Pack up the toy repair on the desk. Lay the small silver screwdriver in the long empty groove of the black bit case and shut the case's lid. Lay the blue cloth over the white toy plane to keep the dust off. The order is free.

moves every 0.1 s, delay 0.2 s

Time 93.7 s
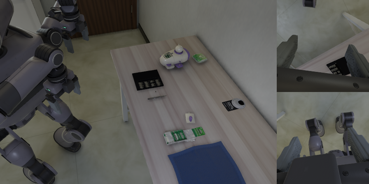C549 R434651368499600500452499412094e396606308 L431640441500600500548500588094e423600511

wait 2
L499500498498499501500
L498501495496497503500
L498502491494495505500
L497502487491492507500e500505503
L496501484489490508500e499506504
L495500480487488510500e500509505
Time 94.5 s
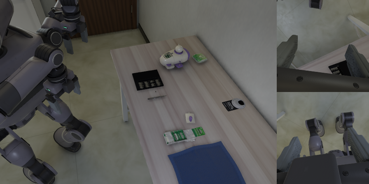C549 R434651368499600500452499412094e396606308 L430641437493599490541512591094e423602512

L495498476484486513500e502513506
L496495474482484516500e503515506
L497491471481481519500e503515505
L499487469481479522500e504517506
L503482468480478526500e506519505
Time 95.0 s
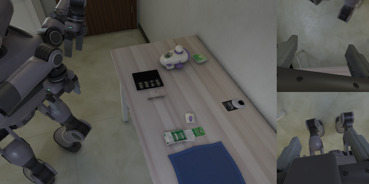C549 R434651368499600500452500412094e396606308 L428639426477589462512542590094e424607515

L508477467479476529500e507522505
L514474468480475533500e507521504
L521471471480475537500e508523503
L529470474481474540500e509524502
L538472477482474543500e510525501
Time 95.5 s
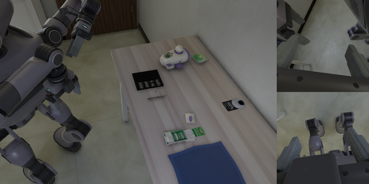C549 R434651368499600500452500412094e396606308 L433626407464544418440556557094e428619517

L546476480482474548500e511526499
L554484484483475551500e513525496
L560494487485477553500e514523495
L564508489487478555500
L564523491489478557500
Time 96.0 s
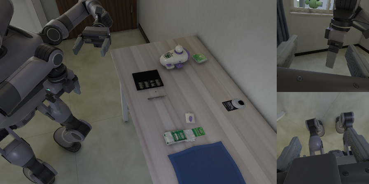C549 R434651368499600500452500412094e396606308 L456615398487496401401496513094e433630517

L561539492491478558500
L556553493493479558500
L550564494495478557500
L548567499495476555500
L552559506493472551500e519515481
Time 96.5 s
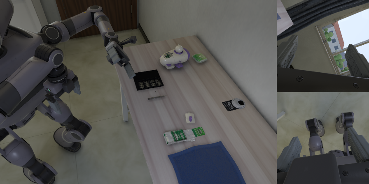C549 R434651368499600500452499412094e396606308 L488634393537494407458410490094e441642512

L560545514489468549500e520512479
L563531521485464546500e521509476
L559524525483462544500e521508474
L550520525482462542500e521505472
L537519522482462540500e520502472
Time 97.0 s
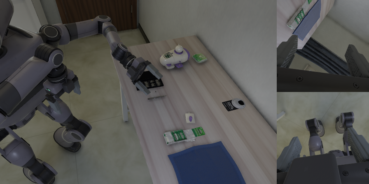C549 R434651368499600500452499412094e396606308 L522661399572535440556420520094e454651498

L524518518483463538500e518499473
L512518514485466536500
L502517510487468535500
L493516506489470533500e513497474
L488513503492471531500e512493475
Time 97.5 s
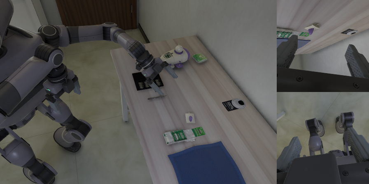C549 R434651368499600500452499412094e396606308 L533671408561574470560481577094e463651483

L484512503496472529500e510493476
L482510503498474526500e509494477
L481508503501477523500e506495481
L482506503503479519500e505495483
L484504503503481516500e504495486
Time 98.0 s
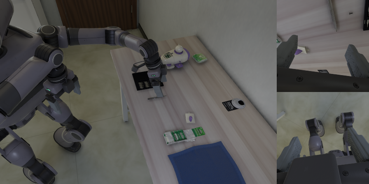C549 R434651368499600500452499412094e396606308 L525677409526596487517509598094e468648471

L486502503503484514500e504494487
L488501503504487512500e503493489
L490499501504490509500
L492499501503492506500
L495500501502494504500
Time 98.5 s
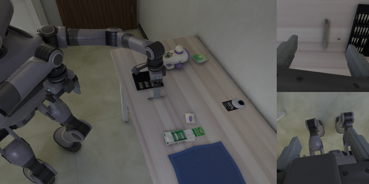C549 R434651368499600500452499412094e396606308 L518678411505600497489503599094e470645465

L497500501
L499499500500499501500
hold
hold
L501502500500500500460
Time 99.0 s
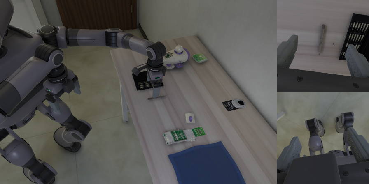C549 R434651368499600500452499412094e396606308 L516678411500600500481500598094e470645463

L503507501500500500460
L505515502500499500460
L508525503
L511532503501498500462
L511532503
L508527502500498500500
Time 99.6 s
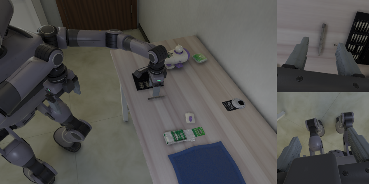C549 R434651368499600500452499412094e396606308 L519686412500600500480500598040e470648462

L504520501
L501515500
L500510500
L500507500
L500506500
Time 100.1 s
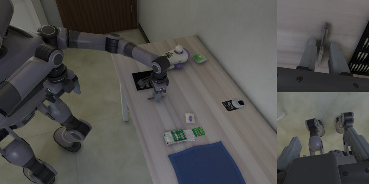C549 R434651368499600500452499412094e396606308 L522698412499600500478500597026e470652461

hold
hold
L500502500501500500494
L500499500
L500498499
hold
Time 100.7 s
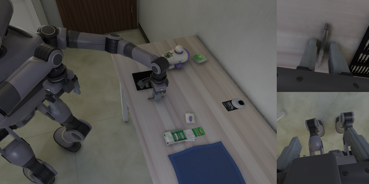C549 R434651368499600500452500412094e396606308 L522698412500600500478500597026e469653462

L500499500500500500494
hold
L500500500500500500495
hold
L500500500500500500497
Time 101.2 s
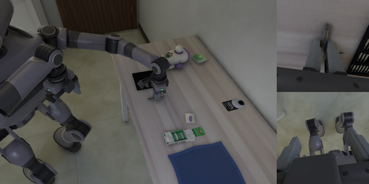C549 R434651368499600500452499412094e396606308 L522697412500600500478500597008e470652461

hold
hold
L500491500
L499483502
L495481514
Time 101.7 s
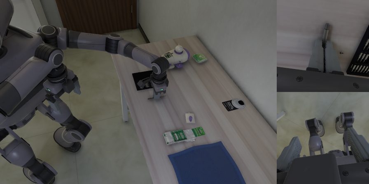C549 R434651368499600500452499412094e396606308 L522697412500600500478500597007e470652461

L490484529e494494533
L486491540
L484496544
L484500545
L485500542
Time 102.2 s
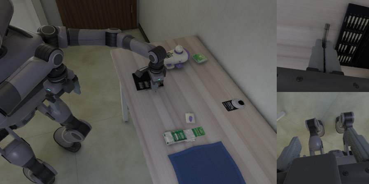C549 R434651368499600500452500412094e396606308 L517689425501600500478500597007e466650478

L489503530
L494507517
L498506507
hold
hold
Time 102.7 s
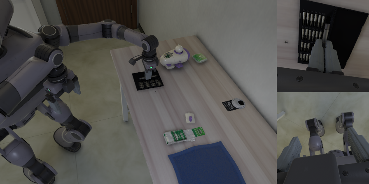C549 R434651368499600500452500412094e396606308 L512691441500600500478500597007e460650490

hold
L500503499
L500507498
L500508498
L500507499
L500506500
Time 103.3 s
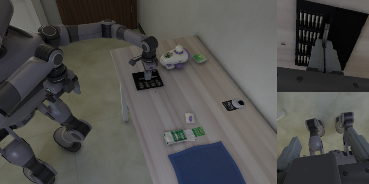C549 R434651368499600500452499412094e396606308 L512693441500600500478500597007e460650491

L500505500
L500503500
hold
hold
L500500500500501500506
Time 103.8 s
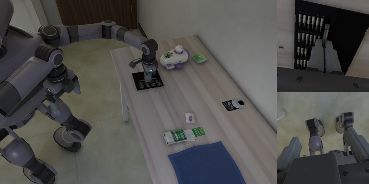C549 R434651368499600500452499412094e396606308 L512696441500600500478500597007e459651490

hold
hold
hold
hold
hold
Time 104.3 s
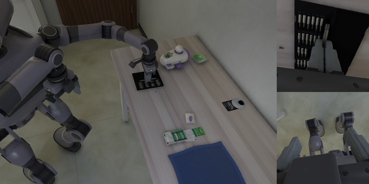C549 R434651368499600500452499412094e396606308 L512696441500600500479500598007e459651490

hold
hold
hold
hold
hold
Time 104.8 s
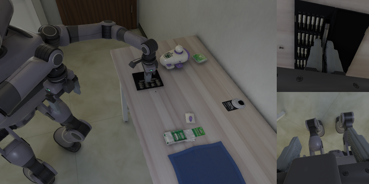C549 R434651368499600500452499412094e396606308 L512696441500600500478500598013e459651490

hold
L500494500
L500487500
L499485501500500497500
L497488502501500493500
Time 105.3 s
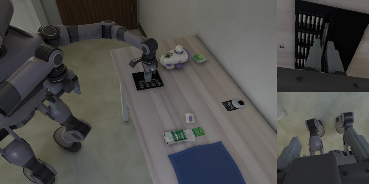C549 R434651368499600500452499412094e396606308 L512693441500600500478500598013e460650490

L495493504503500489500
L495497505504500486500
L494499506504500484500
L493499506504500483500
L493499505504500483500
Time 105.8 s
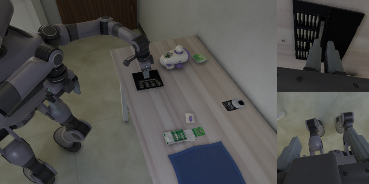C549 R434651368499600500452499412094e396606308 L509690443522597505478500598013e455648498

L494499505504500483500
L493499506504500484500
L492499506504501484500
L493498505504501483500
L493498505504500483500
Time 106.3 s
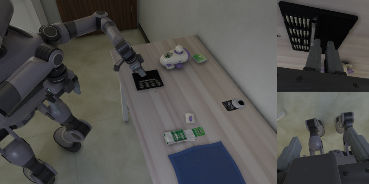C549 R434651368499600500452499412094e396606308 L505689447551585512478500598013e448646506

L492498505504500484500
L492497505504500484500
L492498506504500484500
L493499505503500485500
L495501503502501490500
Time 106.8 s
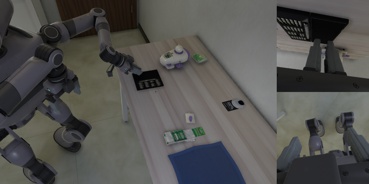C549 R434651368499600500452499412094e396606308 L501688449573567517478500598013e444645510

L497503501502501495500
L499503500501500498500
hold
hold
hold
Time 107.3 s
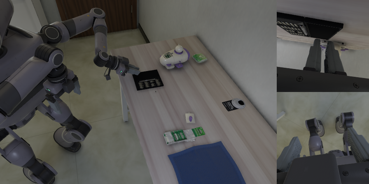C549 R434651368499600500452499412094e396606308 L499689450581556518478500598013e442646511

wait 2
Le498505501
Le497510500
hold
Le497509500
Le495513501
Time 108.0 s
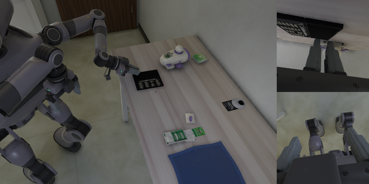C549 R434651368499600500452499412094e396606308 L499689450581556518478500598013e442648511

Le495514500
Le495514500
Le494518499
Le492522498
Le490525497
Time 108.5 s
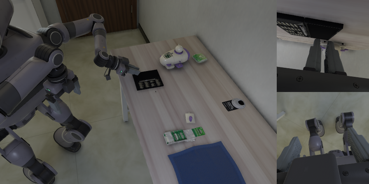C549 R434651368499600500452499412094e396606308 L499689450581556518478500598013e440654511

Le489529495
L500501500e487533493
Le485536489
L499500500e483537486
Le483538482
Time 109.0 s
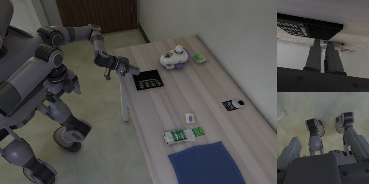C549 R434651368499600500452499412094e396606308 L499689450581556518478500598013e432672508

Le482538479
L500501499501500500500e483536475
Le483534472
L500500500500500500500e483532470
L500500500e483529467
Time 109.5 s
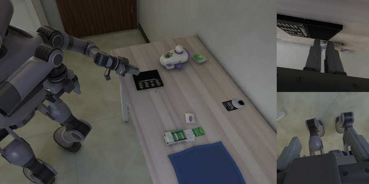C549 R434651368499600500452499412094e396606308 L499689450581556518478500598013e423692496

L499500499500500500500e483527464
Le484524462
Le484521460
L500500500e485518458
Le486515456
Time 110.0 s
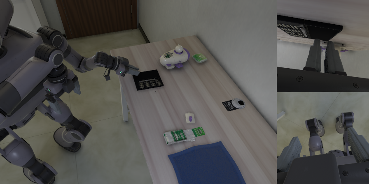C549 R434651368499600500452499412094e396606308 L499689450581556518478500598013e414706476

Le489510460
L500500499
hold
hold
L499502506501500499500
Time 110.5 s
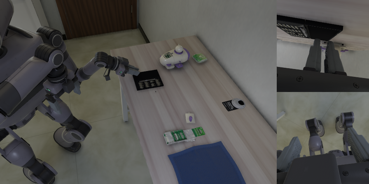C549 R434651368499600500452499412094e396606308 L499689450581556518478500598013e409711462

L498503511501500496500
L498504514501499494500
L497505513501499494500
L498507509
L499508503501500499500
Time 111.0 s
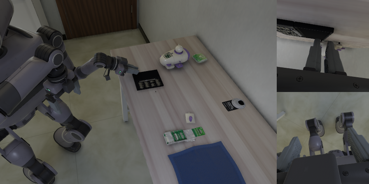C549 R434651368499600500452499412094e396606308 L499690455584550520477500597013e403711465

L500508501
L500506500
hold
hold
L500502500500500501497
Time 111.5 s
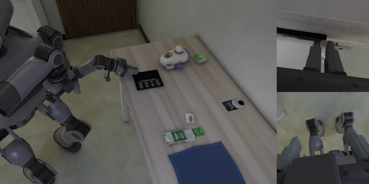C549 R434651368499600500452500412094e396606308 L498693457585548521477500597013e398711467

L500501500
hold
hold
L500501500500500500497
hold
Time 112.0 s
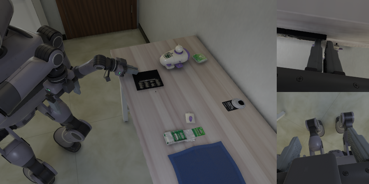C549 R434651368499600500452499412094e396606308 L498693457585548521477500597010e398711467

L500501499499500501497
hold
hold
hold
L500499500503500501500
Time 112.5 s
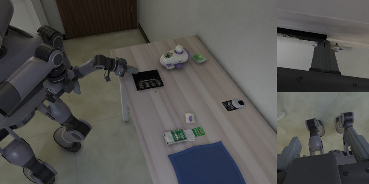C549 R434651368499600500452499412094e396606308 L498693456585548520477500597001e398711467

L500497500506500502500
L501494499510500502508
L501492498513500503500
L501491498515500503500
L501491497515500504500
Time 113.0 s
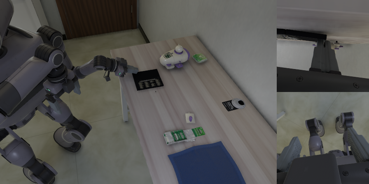C549 R434651368499600500452499412094e396606308 L498691456583548527477486596001e402710467

L501491496516500504500
L501491495517500504500
L502491495518500504500
L502492495518501504500
L502492494518501504500
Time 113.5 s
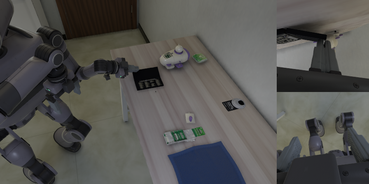C549 R434651368499600500452499412094e396606308 L499687454580544540478459588001e410709467

L502493493518500505500
L502493492518500505500
L502494492518500504500e510498493
L502495492517500504500e504501487
L502495491517500504500e501502484
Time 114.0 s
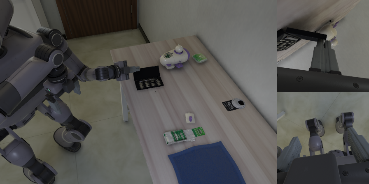C549 R434651368499600500452499412094e396606308 L500683451577534554483429569002e419707466

L502496491518500505500e500502485
L502496490518501505500e502500490
L503497490518501504500e501500491
L503498490517500504500e498501490
L502499490517500505500e500501493
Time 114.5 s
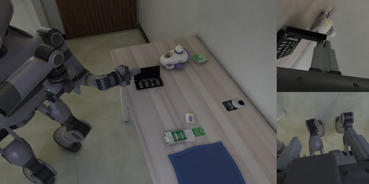C549 R434651368499600500452499412094e396606308 L501681446575521563490410541002e421708459

L502500490517500505500
L502500491516501504500
L502500493514501503500
L501500495510500502500
L501500497506500501500
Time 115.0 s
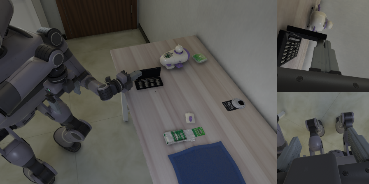C549 R434651368499600500452499412094e396606308 L502680441574506567497401511002e422708457

hold
hold
hold
L500501500
L500502500
L500502500
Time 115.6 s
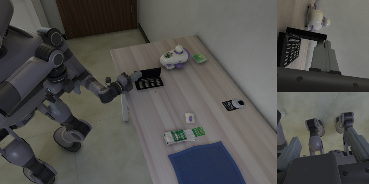C549 R434651368499600500452499412094e396606308 L502680440574502568499400504001e422707457

hold
hold
L501501496
L502501493
L502502492
L502502493
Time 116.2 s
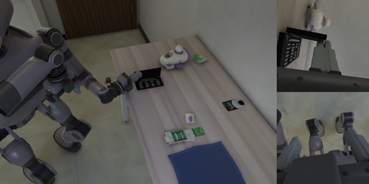C549 R434651368499600500452499412094e396606308 L503681439574501568499400503001e423707456

L501501495
hold
hold
hold
L500500500500500500524
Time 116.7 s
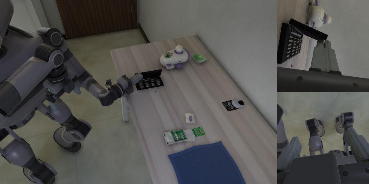C549 R434651368499600500452499412094e396606308 L503681436574502568499400504002e423707454

hold
hold
hold
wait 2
L500499501496500499500
L499497503489499498500
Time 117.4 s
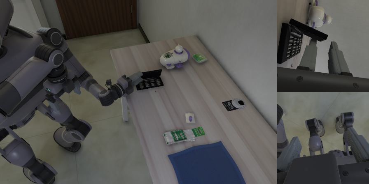C549 R434651368499600500452499412094e396606308 L503681436574502568499400503026e423707454

L499497504484499496500
L499499504482499496500
L500501503482498496500
L500501502482498496500
L500502502481498497500
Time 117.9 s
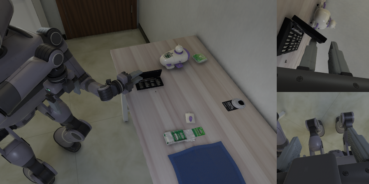C549 R434651368499600500452499412094e396606308 L503680438573516567493405531026e422708450

L500502501482497497500
L500503499483497497500
L501504496485497498500
L502504493488497499500
L503504489492496501500
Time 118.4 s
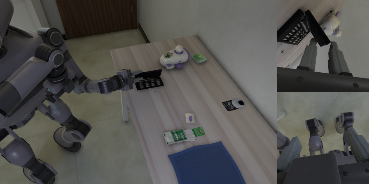C549 R434651368499600500452499412094e396606308 L503682438571533562486421559026e421707443

L503505487495497502500e500496477
L504506487498497502500e497496477
L503507489499498502500
L503508490
L502509491
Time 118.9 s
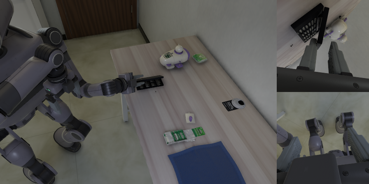C549 R434651368499600500452499412094e396606308 L505685431566541563484426565026e422705433

L502508492500500500500
L501506493
L501504493
L502503492
L503502492
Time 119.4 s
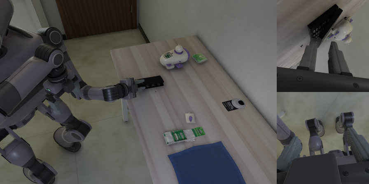C549 R434651368499600500452499412094e396606308 L506688427566541563484426565026e421705432

L502501493
hold
hold
hold
hold
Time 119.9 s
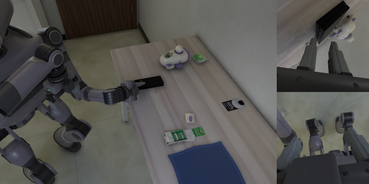C549 R434651368499600500452499412094e396606308 L507689424566541563484426565026e422704430

hold
hold
hold
L500498500498499501500
L500496500495497502500
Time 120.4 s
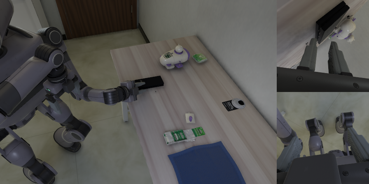C549 R434651368499600500452499412094e396606308 L507689424566541563484426565026e422704430

L499493500490495503500
L500491501486494504500
L503493507484494505500
L507497514483493505500
L510501520484493505500
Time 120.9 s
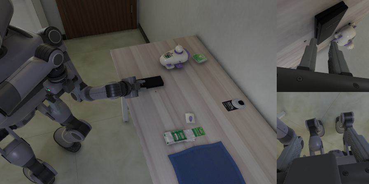C549 R434651368499600500452500412094e396606308 L507686426558557558483439577026e426700423

L511503521485494505500
L509506517489495503500
L505508510493497502500
L502510505
L501510503
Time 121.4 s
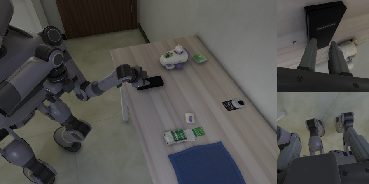C549 R434651368499600500452499412094e396606308 L511688434548573548479456588026e432696421

L501511501
L501512502
L501513502
L501515502
hold
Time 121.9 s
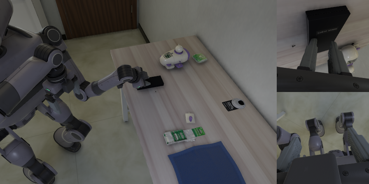C549 R434651368499600500452500412094e396606308 L512690435549574547478458588025e431697422

hold
hold
L501507501500500503536
L500500500
L500492500
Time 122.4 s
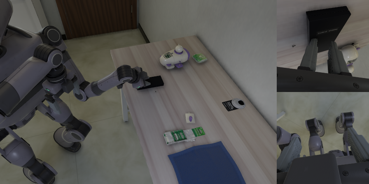C549 R434651368499600500452500412094e396606308 L512690435549574547478459588025e431697422

L500486498
L501483492502503501500
L503481486503507503500
L505482479504512505500
L506486473505516506500
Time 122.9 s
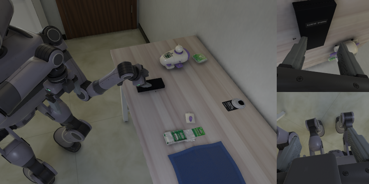C549 R434651368499600500452499412094e396606308 L512683432548574546484456588060e435693420

L507489469507521507500
L508491468508526508500
L508493468510529509500
L508495468511531508500
L508496467512532507500
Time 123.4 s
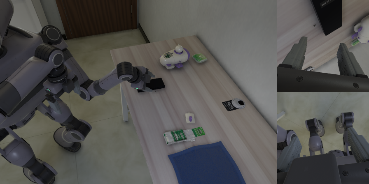C549 R434651368499600500452499412094e396606308 L516677417555575536521446581060e439689417

L507497467512533506500
L507497467513532505500
L508498466514532504500
L508499466515532503500
L508500467515532502500
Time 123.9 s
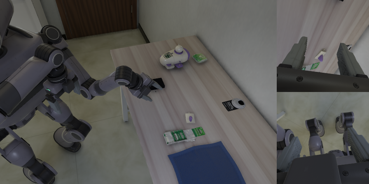C549 R434651368499600500452499412094e396606308 L520675397564575518568434533060e442685417

L507500467515532500500
L507501467515532499500
L507501467516531498500
L508501466516531497500
L508502467516531495500
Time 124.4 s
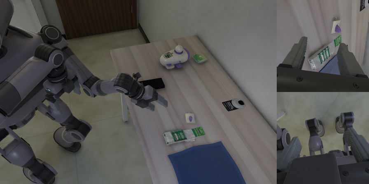C549 R434651368499600500452499412094e396606308 L524675379570572500568433470060e446683418

L507503467517530494500
L507503467517530493500
L506504467517530492500
L506505468517529491500
L507506468518528489500
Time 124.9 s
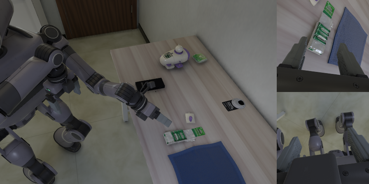C549 R434651368499600500452499412094e396606308 L527676361573565481528446421060e450679420

L507506468518528488500
L506507468517527487500
L506508470516525487500
L505509472515523487500
L505509476513520488500
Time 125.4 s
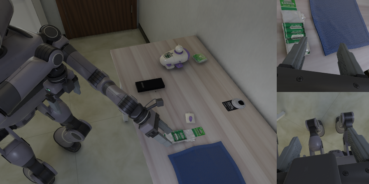C549 R434651368499600500452499412094e396606308 L531680343574557465474476406060e454674420

L503509480511516490500
L502507485508511493500
L501506490505507495500
L501503496502504497500
L500501499
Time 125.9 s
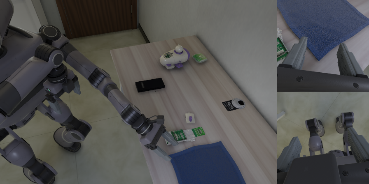C549 R434651368499600500452499412094e396606308 L532684334573552456450498414060e455671419

L500500500
hold
L501501500500499500497
L505504498
L509509496500498501500
L513514494500497501500
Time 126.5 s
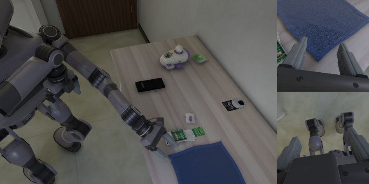C549 R434651368499600500452499412094e396606308 L533685333573551456448500415060e455671418

L514516494500496500500
L510513496
L505509498500499500500
L503508499
L501508499
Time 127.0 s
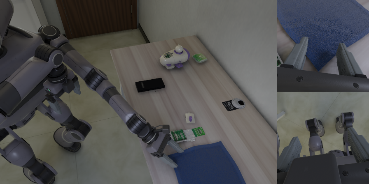C549 R434651368499600500452499412094e396606308 L539692331575552459452500412057e453663410

L501508500500500500497
L501509500
L501509501
L500509501501500501496
hold
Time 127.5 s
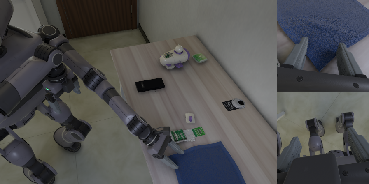C549 R434651368499600500452499412094e396606308 L540693330575551458452499412054e452662408

L500509503502499502503
hold
hold
L500506503502500501494
L500504502
L500504502501499501494
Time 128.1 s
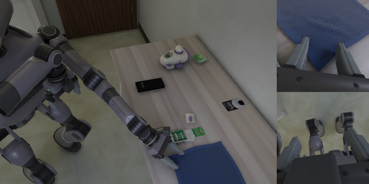C549 R434651368499600500452499412094e396606308 L540693330575551458452499412056e452662408

hold
L500504502501500501494
hold
hold
L500504501501500501494
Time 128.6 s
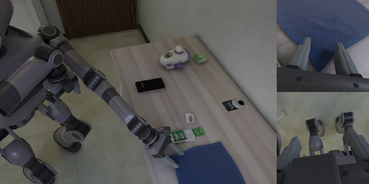C549 R434651368499600500452499412094e396606308 L540693330575551459452499412050e452662408

L500504501501500501494
L500504501501500500494
hold
hold
L500504501501499501494
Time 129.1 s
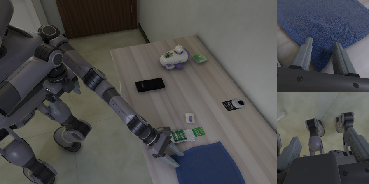C549 R434651368499600500452499412094e396606308 L540693330575551459452500412042e452662408

hold
L500504501501500501494
hold
L500504502500500501494
hold
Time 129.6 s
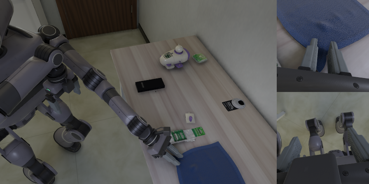C549 R434651368499600500452499412094e396606308 L540693330575552459452500412023e452661407

L500504502501499501494
hold
L500504501501500501496
hold
L500504501500500501497
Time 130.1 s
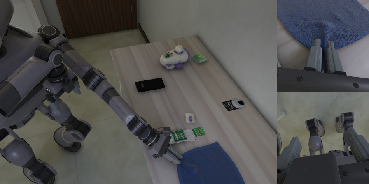C549 R434651368499600500452499412094e396606308 L540693330575552459452500412008e452661407

L500502501
L500495502
L500485502
L499468501
L498454500
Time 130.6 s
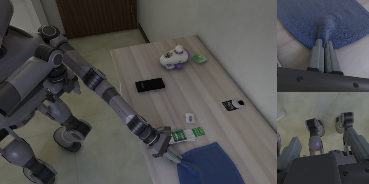C549 R434651368499600500452499412094e396606308 L540691330575552459452500412006e453661409

L498446501
L498446501
L497445502
L495445503500499500500
L493445504
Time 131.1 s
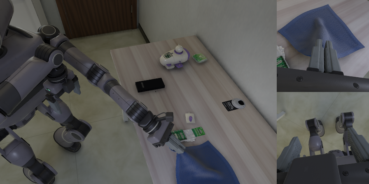C549 R434651368499600500452499412094e396606308 L539669331575553459452500412006e456656411

L491446504
L491447505
L491446506
L490447505
L490447505
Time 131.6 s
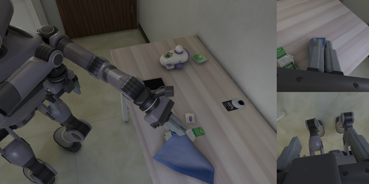C549 R434651368499600500452499412094e396606308 L534636334575553460453500412006e459640410

L490447506
L490446507
L490447506
L490451505
L493463504
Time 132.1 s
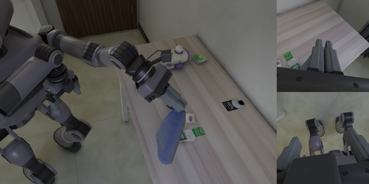C549 R434651368499600500452499412094e396606308 L528607337575552460452500412006e454619408

L496476503499500500500
L498489501
hold
hold
hold
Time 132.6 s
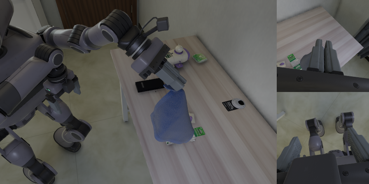C549 R434651368499600500452499412094e396606308 L525593339575552459452500412006e448607407

hold
hold
hold
hold
hold
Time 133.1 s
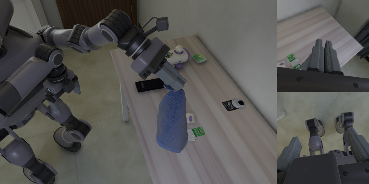C549 R434651368499600500452499412094e396606308 L525593339575552459452500412006e449608407

hold
hold
hold
hold
hold
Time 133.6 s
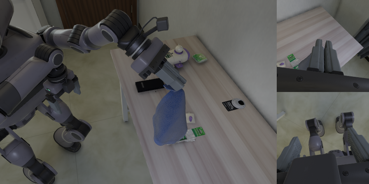C549 R434651368499600500452499412094e396606308 L525593339575552459452500412006e449608407

hold
hold
hold
hold
hold
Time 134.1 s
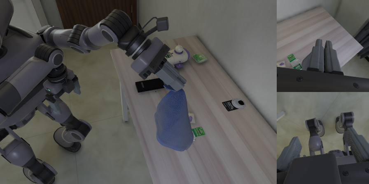C549 R434651368499600500452499412094e396606308 L525593339575552459452500412006e449608407

hold
hold
hold
hold
hold
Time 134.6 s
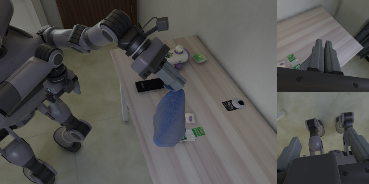C549 R434651368499600500452499412094e396606308 L525593339575552459452500412006e449608407

hold
hold
hold
hold
hold
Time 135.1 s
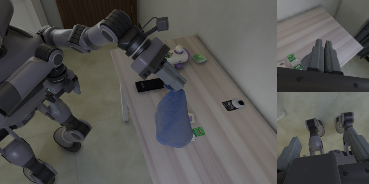C549 R434651368499600500452499412094e396606308 L525593339575552459452500412006e449608407

hold
hold
hold
hold
hold
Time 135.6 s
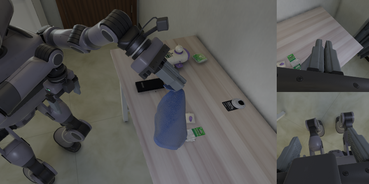C549 R434651368499600500452499412094e396606308 L525593339575552459452500412006e449608407

hold
hold
hold
hold
hold
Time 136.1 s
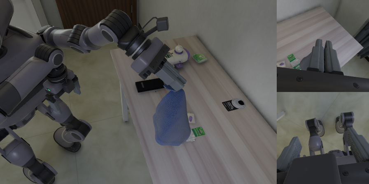C549 R434651368499600500452499412094e396606308 L525593339575552459452500412006e449608407

hold
hold
hold
hold
hold
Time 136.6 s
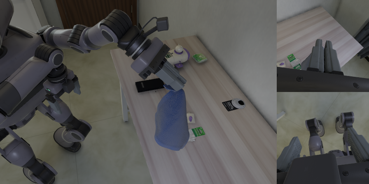C549 R434651368499600500452499412094e396606308 L525593339575552459452500412006e449608407

hold
hold
hold
hold
hold
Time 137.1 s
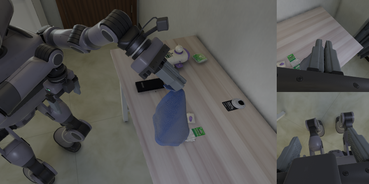C549 R434651368499600500452499412094e396606308 L525593339575552459452500412006e449608407

hold
hold
hold
hold
hold
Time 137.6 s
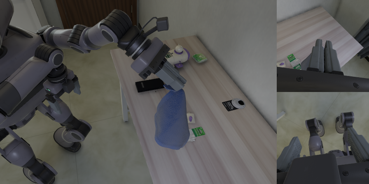C549 R434651368499600500452499412094e396606308 L525593339575552459452500412006e449608407

hold
hold
hold
hold
hold
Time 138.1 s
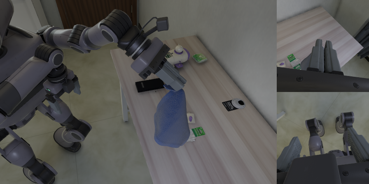C549 R434651368499600500452499412094e396606308 L525593339575552459452500412006e449608407

hold
hold
hold
hold
hold
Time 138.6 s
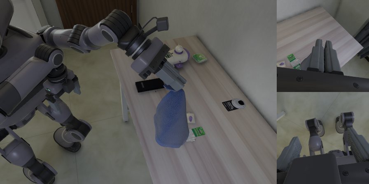C549 R434651368499600500452499412094e396606308 L525593339575552459452500412006e449608407

hold
hold
hold
hold
hold
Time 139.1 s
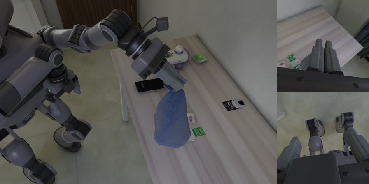C549 R434651368499600500452499412094e396606308 L525593339575552459452500412006e449608407

hold
hold
hold
hold
hold
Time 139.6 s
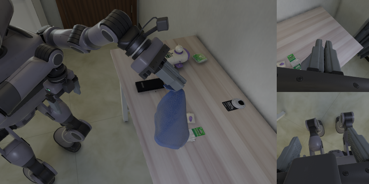C549 R434651368499600500452499412094e396606308 L525593339575552459452500412006e449608407

hold
hold
hold
hold
L500499505500499500500
L500499510500498500500
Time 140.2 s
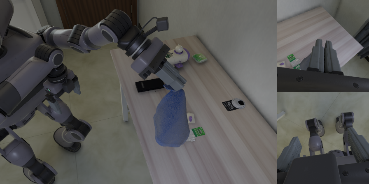C549 R434651368499600500452499412094e396606308 L525593339575552459452500412006e449608407

L500500520500496500500
L498500529500494500500
L497501541500492500500e522529517
L497501549500490499500e522526520
L497500554500488499500
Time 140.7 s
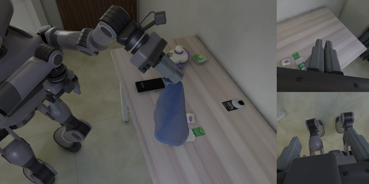C549 R434651368499600500452500412094e396606308 L525593349578552465459500409006e458618413

L496500556500488500500
L496500556500488500500
L496500557500488500500
L496500558501488500497
L496500557500488500500
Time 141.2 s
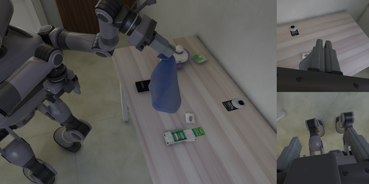C549 R434651368499600500452500412094e396606308 L523593378584551481478500402005e467628428

L496498554500489500500e509493547
L496498553500489500504e506480564
L495500556500488500500e499476569
L495503556499488501500e492479564
L495504555499487501500e487482557
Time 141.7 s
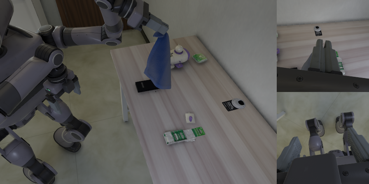C549 R434651368499600500452500412094e396606308 L521593405587550498497500400004e471626448

L495504552500487500500e485486548
L495504546500490500500e485491541
L496505538500493500500e486495534
L496507534500495500500e488502529
L496508532500496500500e490508525
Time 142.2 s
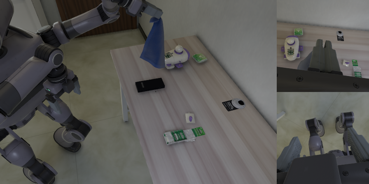C549 R434651368499600500452500412094e396606308 L518596435585550517520500402004e463617481

L496510532500496500500e490510523
L496512531500496500500
L496514530500496500500
L496515530500496500500
L496515529500495500500
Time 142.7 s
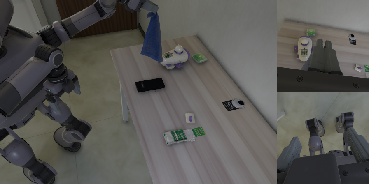C549 R434651368499600500452500412094e396606308 L516602452583550523527500404004e457623494

L496514527500495500500
L497511520
L498507513500498500500
L499503507
L500501502
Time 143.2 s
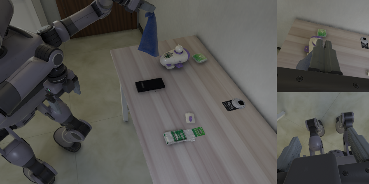C549 R434651368499600500452499412094e396606308 L514609466582550529533500406004e451628503

hold
hold
hold
hold
hold
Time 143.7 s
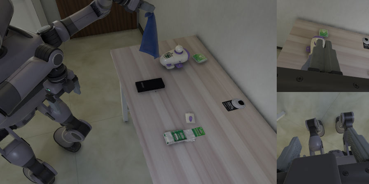C549 R434651368499600500452499412094e396606308 L514609467582550529534500406004e450628503

L504506502
L508514503
L514523506
L518528507
L520531508
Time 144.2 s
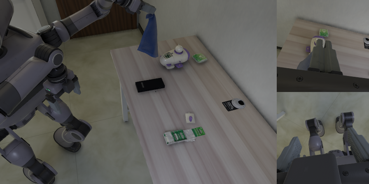C549 R434651368499600500452499412094e396606308 L517613468581550530534500406004e449630505

L521531509
L523529510
L526527511
L528525511501500501500
L530524511
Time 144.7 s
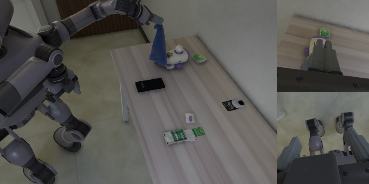C549 R434651368499600500452500412094e396606308 L529630472581550529534500406004e446634508

L531522512
L532520513499500500500
L531519512499500501500
L530517511
L530515511500500501500
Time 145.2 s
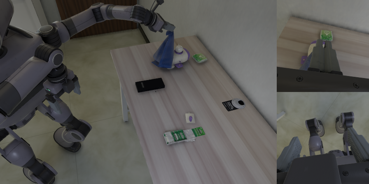C549 R434651368499600500452500412094e396606308 L544641478581551529534500406004e448636507

L530515511500500501500e512499486
L530516511500500501500e513499484
L529515511500500501500e515501483
L525515509499500501500e513503485
L521514508499500501500e511502485
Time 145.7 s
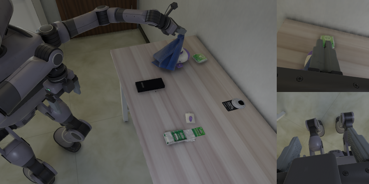C549 R434651368499600500452500412094e396606308 L561650484579554529534500406004e454636500

L519513507
L519514507
L519515507500500501500
L519514507
L516512506
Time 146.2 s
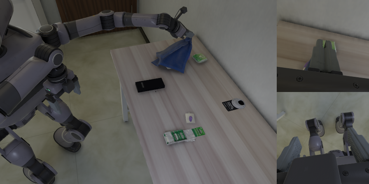C549 R434651368499600500452500412094e396606308 L574659489578555528534500406004e462638488

L512510505
L506506503
hold
L500499500
hold
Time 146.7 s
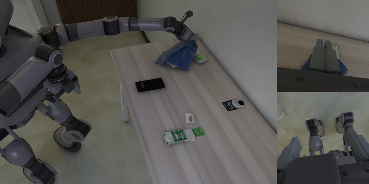C549 R434651368499600500452499412094e396606308 L581664491578556528534500406004e466639480

hold
L500500500500500500540
L500500500500500500540
L500500500500500500540
L500500500500500500540
L500500500500500500524
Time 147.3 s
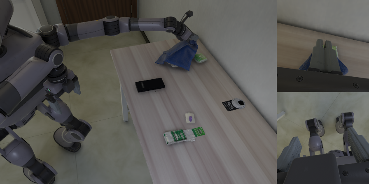C549 R434651368499600500452499412094e396606308 L581664491578556528534500406007e466639480

hold
hold
hold
hold
hold
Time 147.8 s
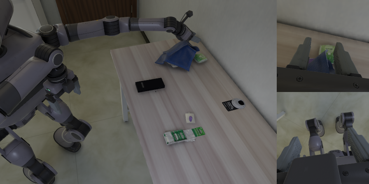C549 R434651368499600500452499412094e396606308 L581664491578556528534500406046e466639480

hold
L500495500
L500488500
L499480499
L497474498
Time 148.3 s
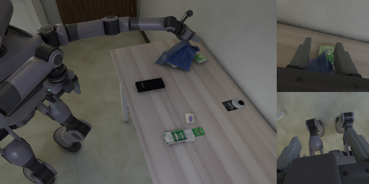C549 R434651368499600500452499412094e396606308 L581662491578556528534500406046e466639480

L493470497
L488469496
L482469494
L478470491
L476470491
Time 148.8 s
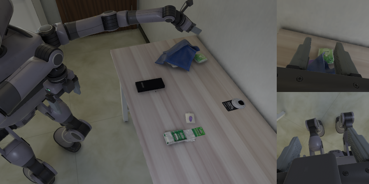C549 R434651368499600500452499412094e396606308 L577647490578556528534500406046e465634484

L476471491
L480476492499499501500
L486483494
L493491497500500500500
hold
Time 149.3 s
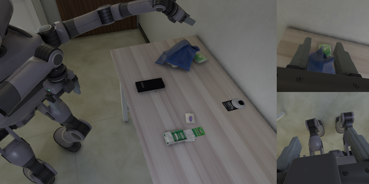C549 R434651368499600500452499412094e396606308 L564632485578556529535500406046e459630493

hold
hold
hold
hold
hold
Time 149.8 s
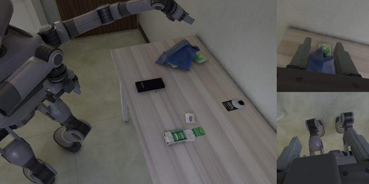C549 R434651368499600500452499412094e396606308 L563631485578556528534500406046e459630493

hold
hold
hold
hold
hold
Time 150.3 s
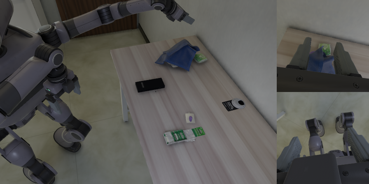C549 R434651368499600500452499412094e396606308 L563631485578556528534500406046e459630493

done
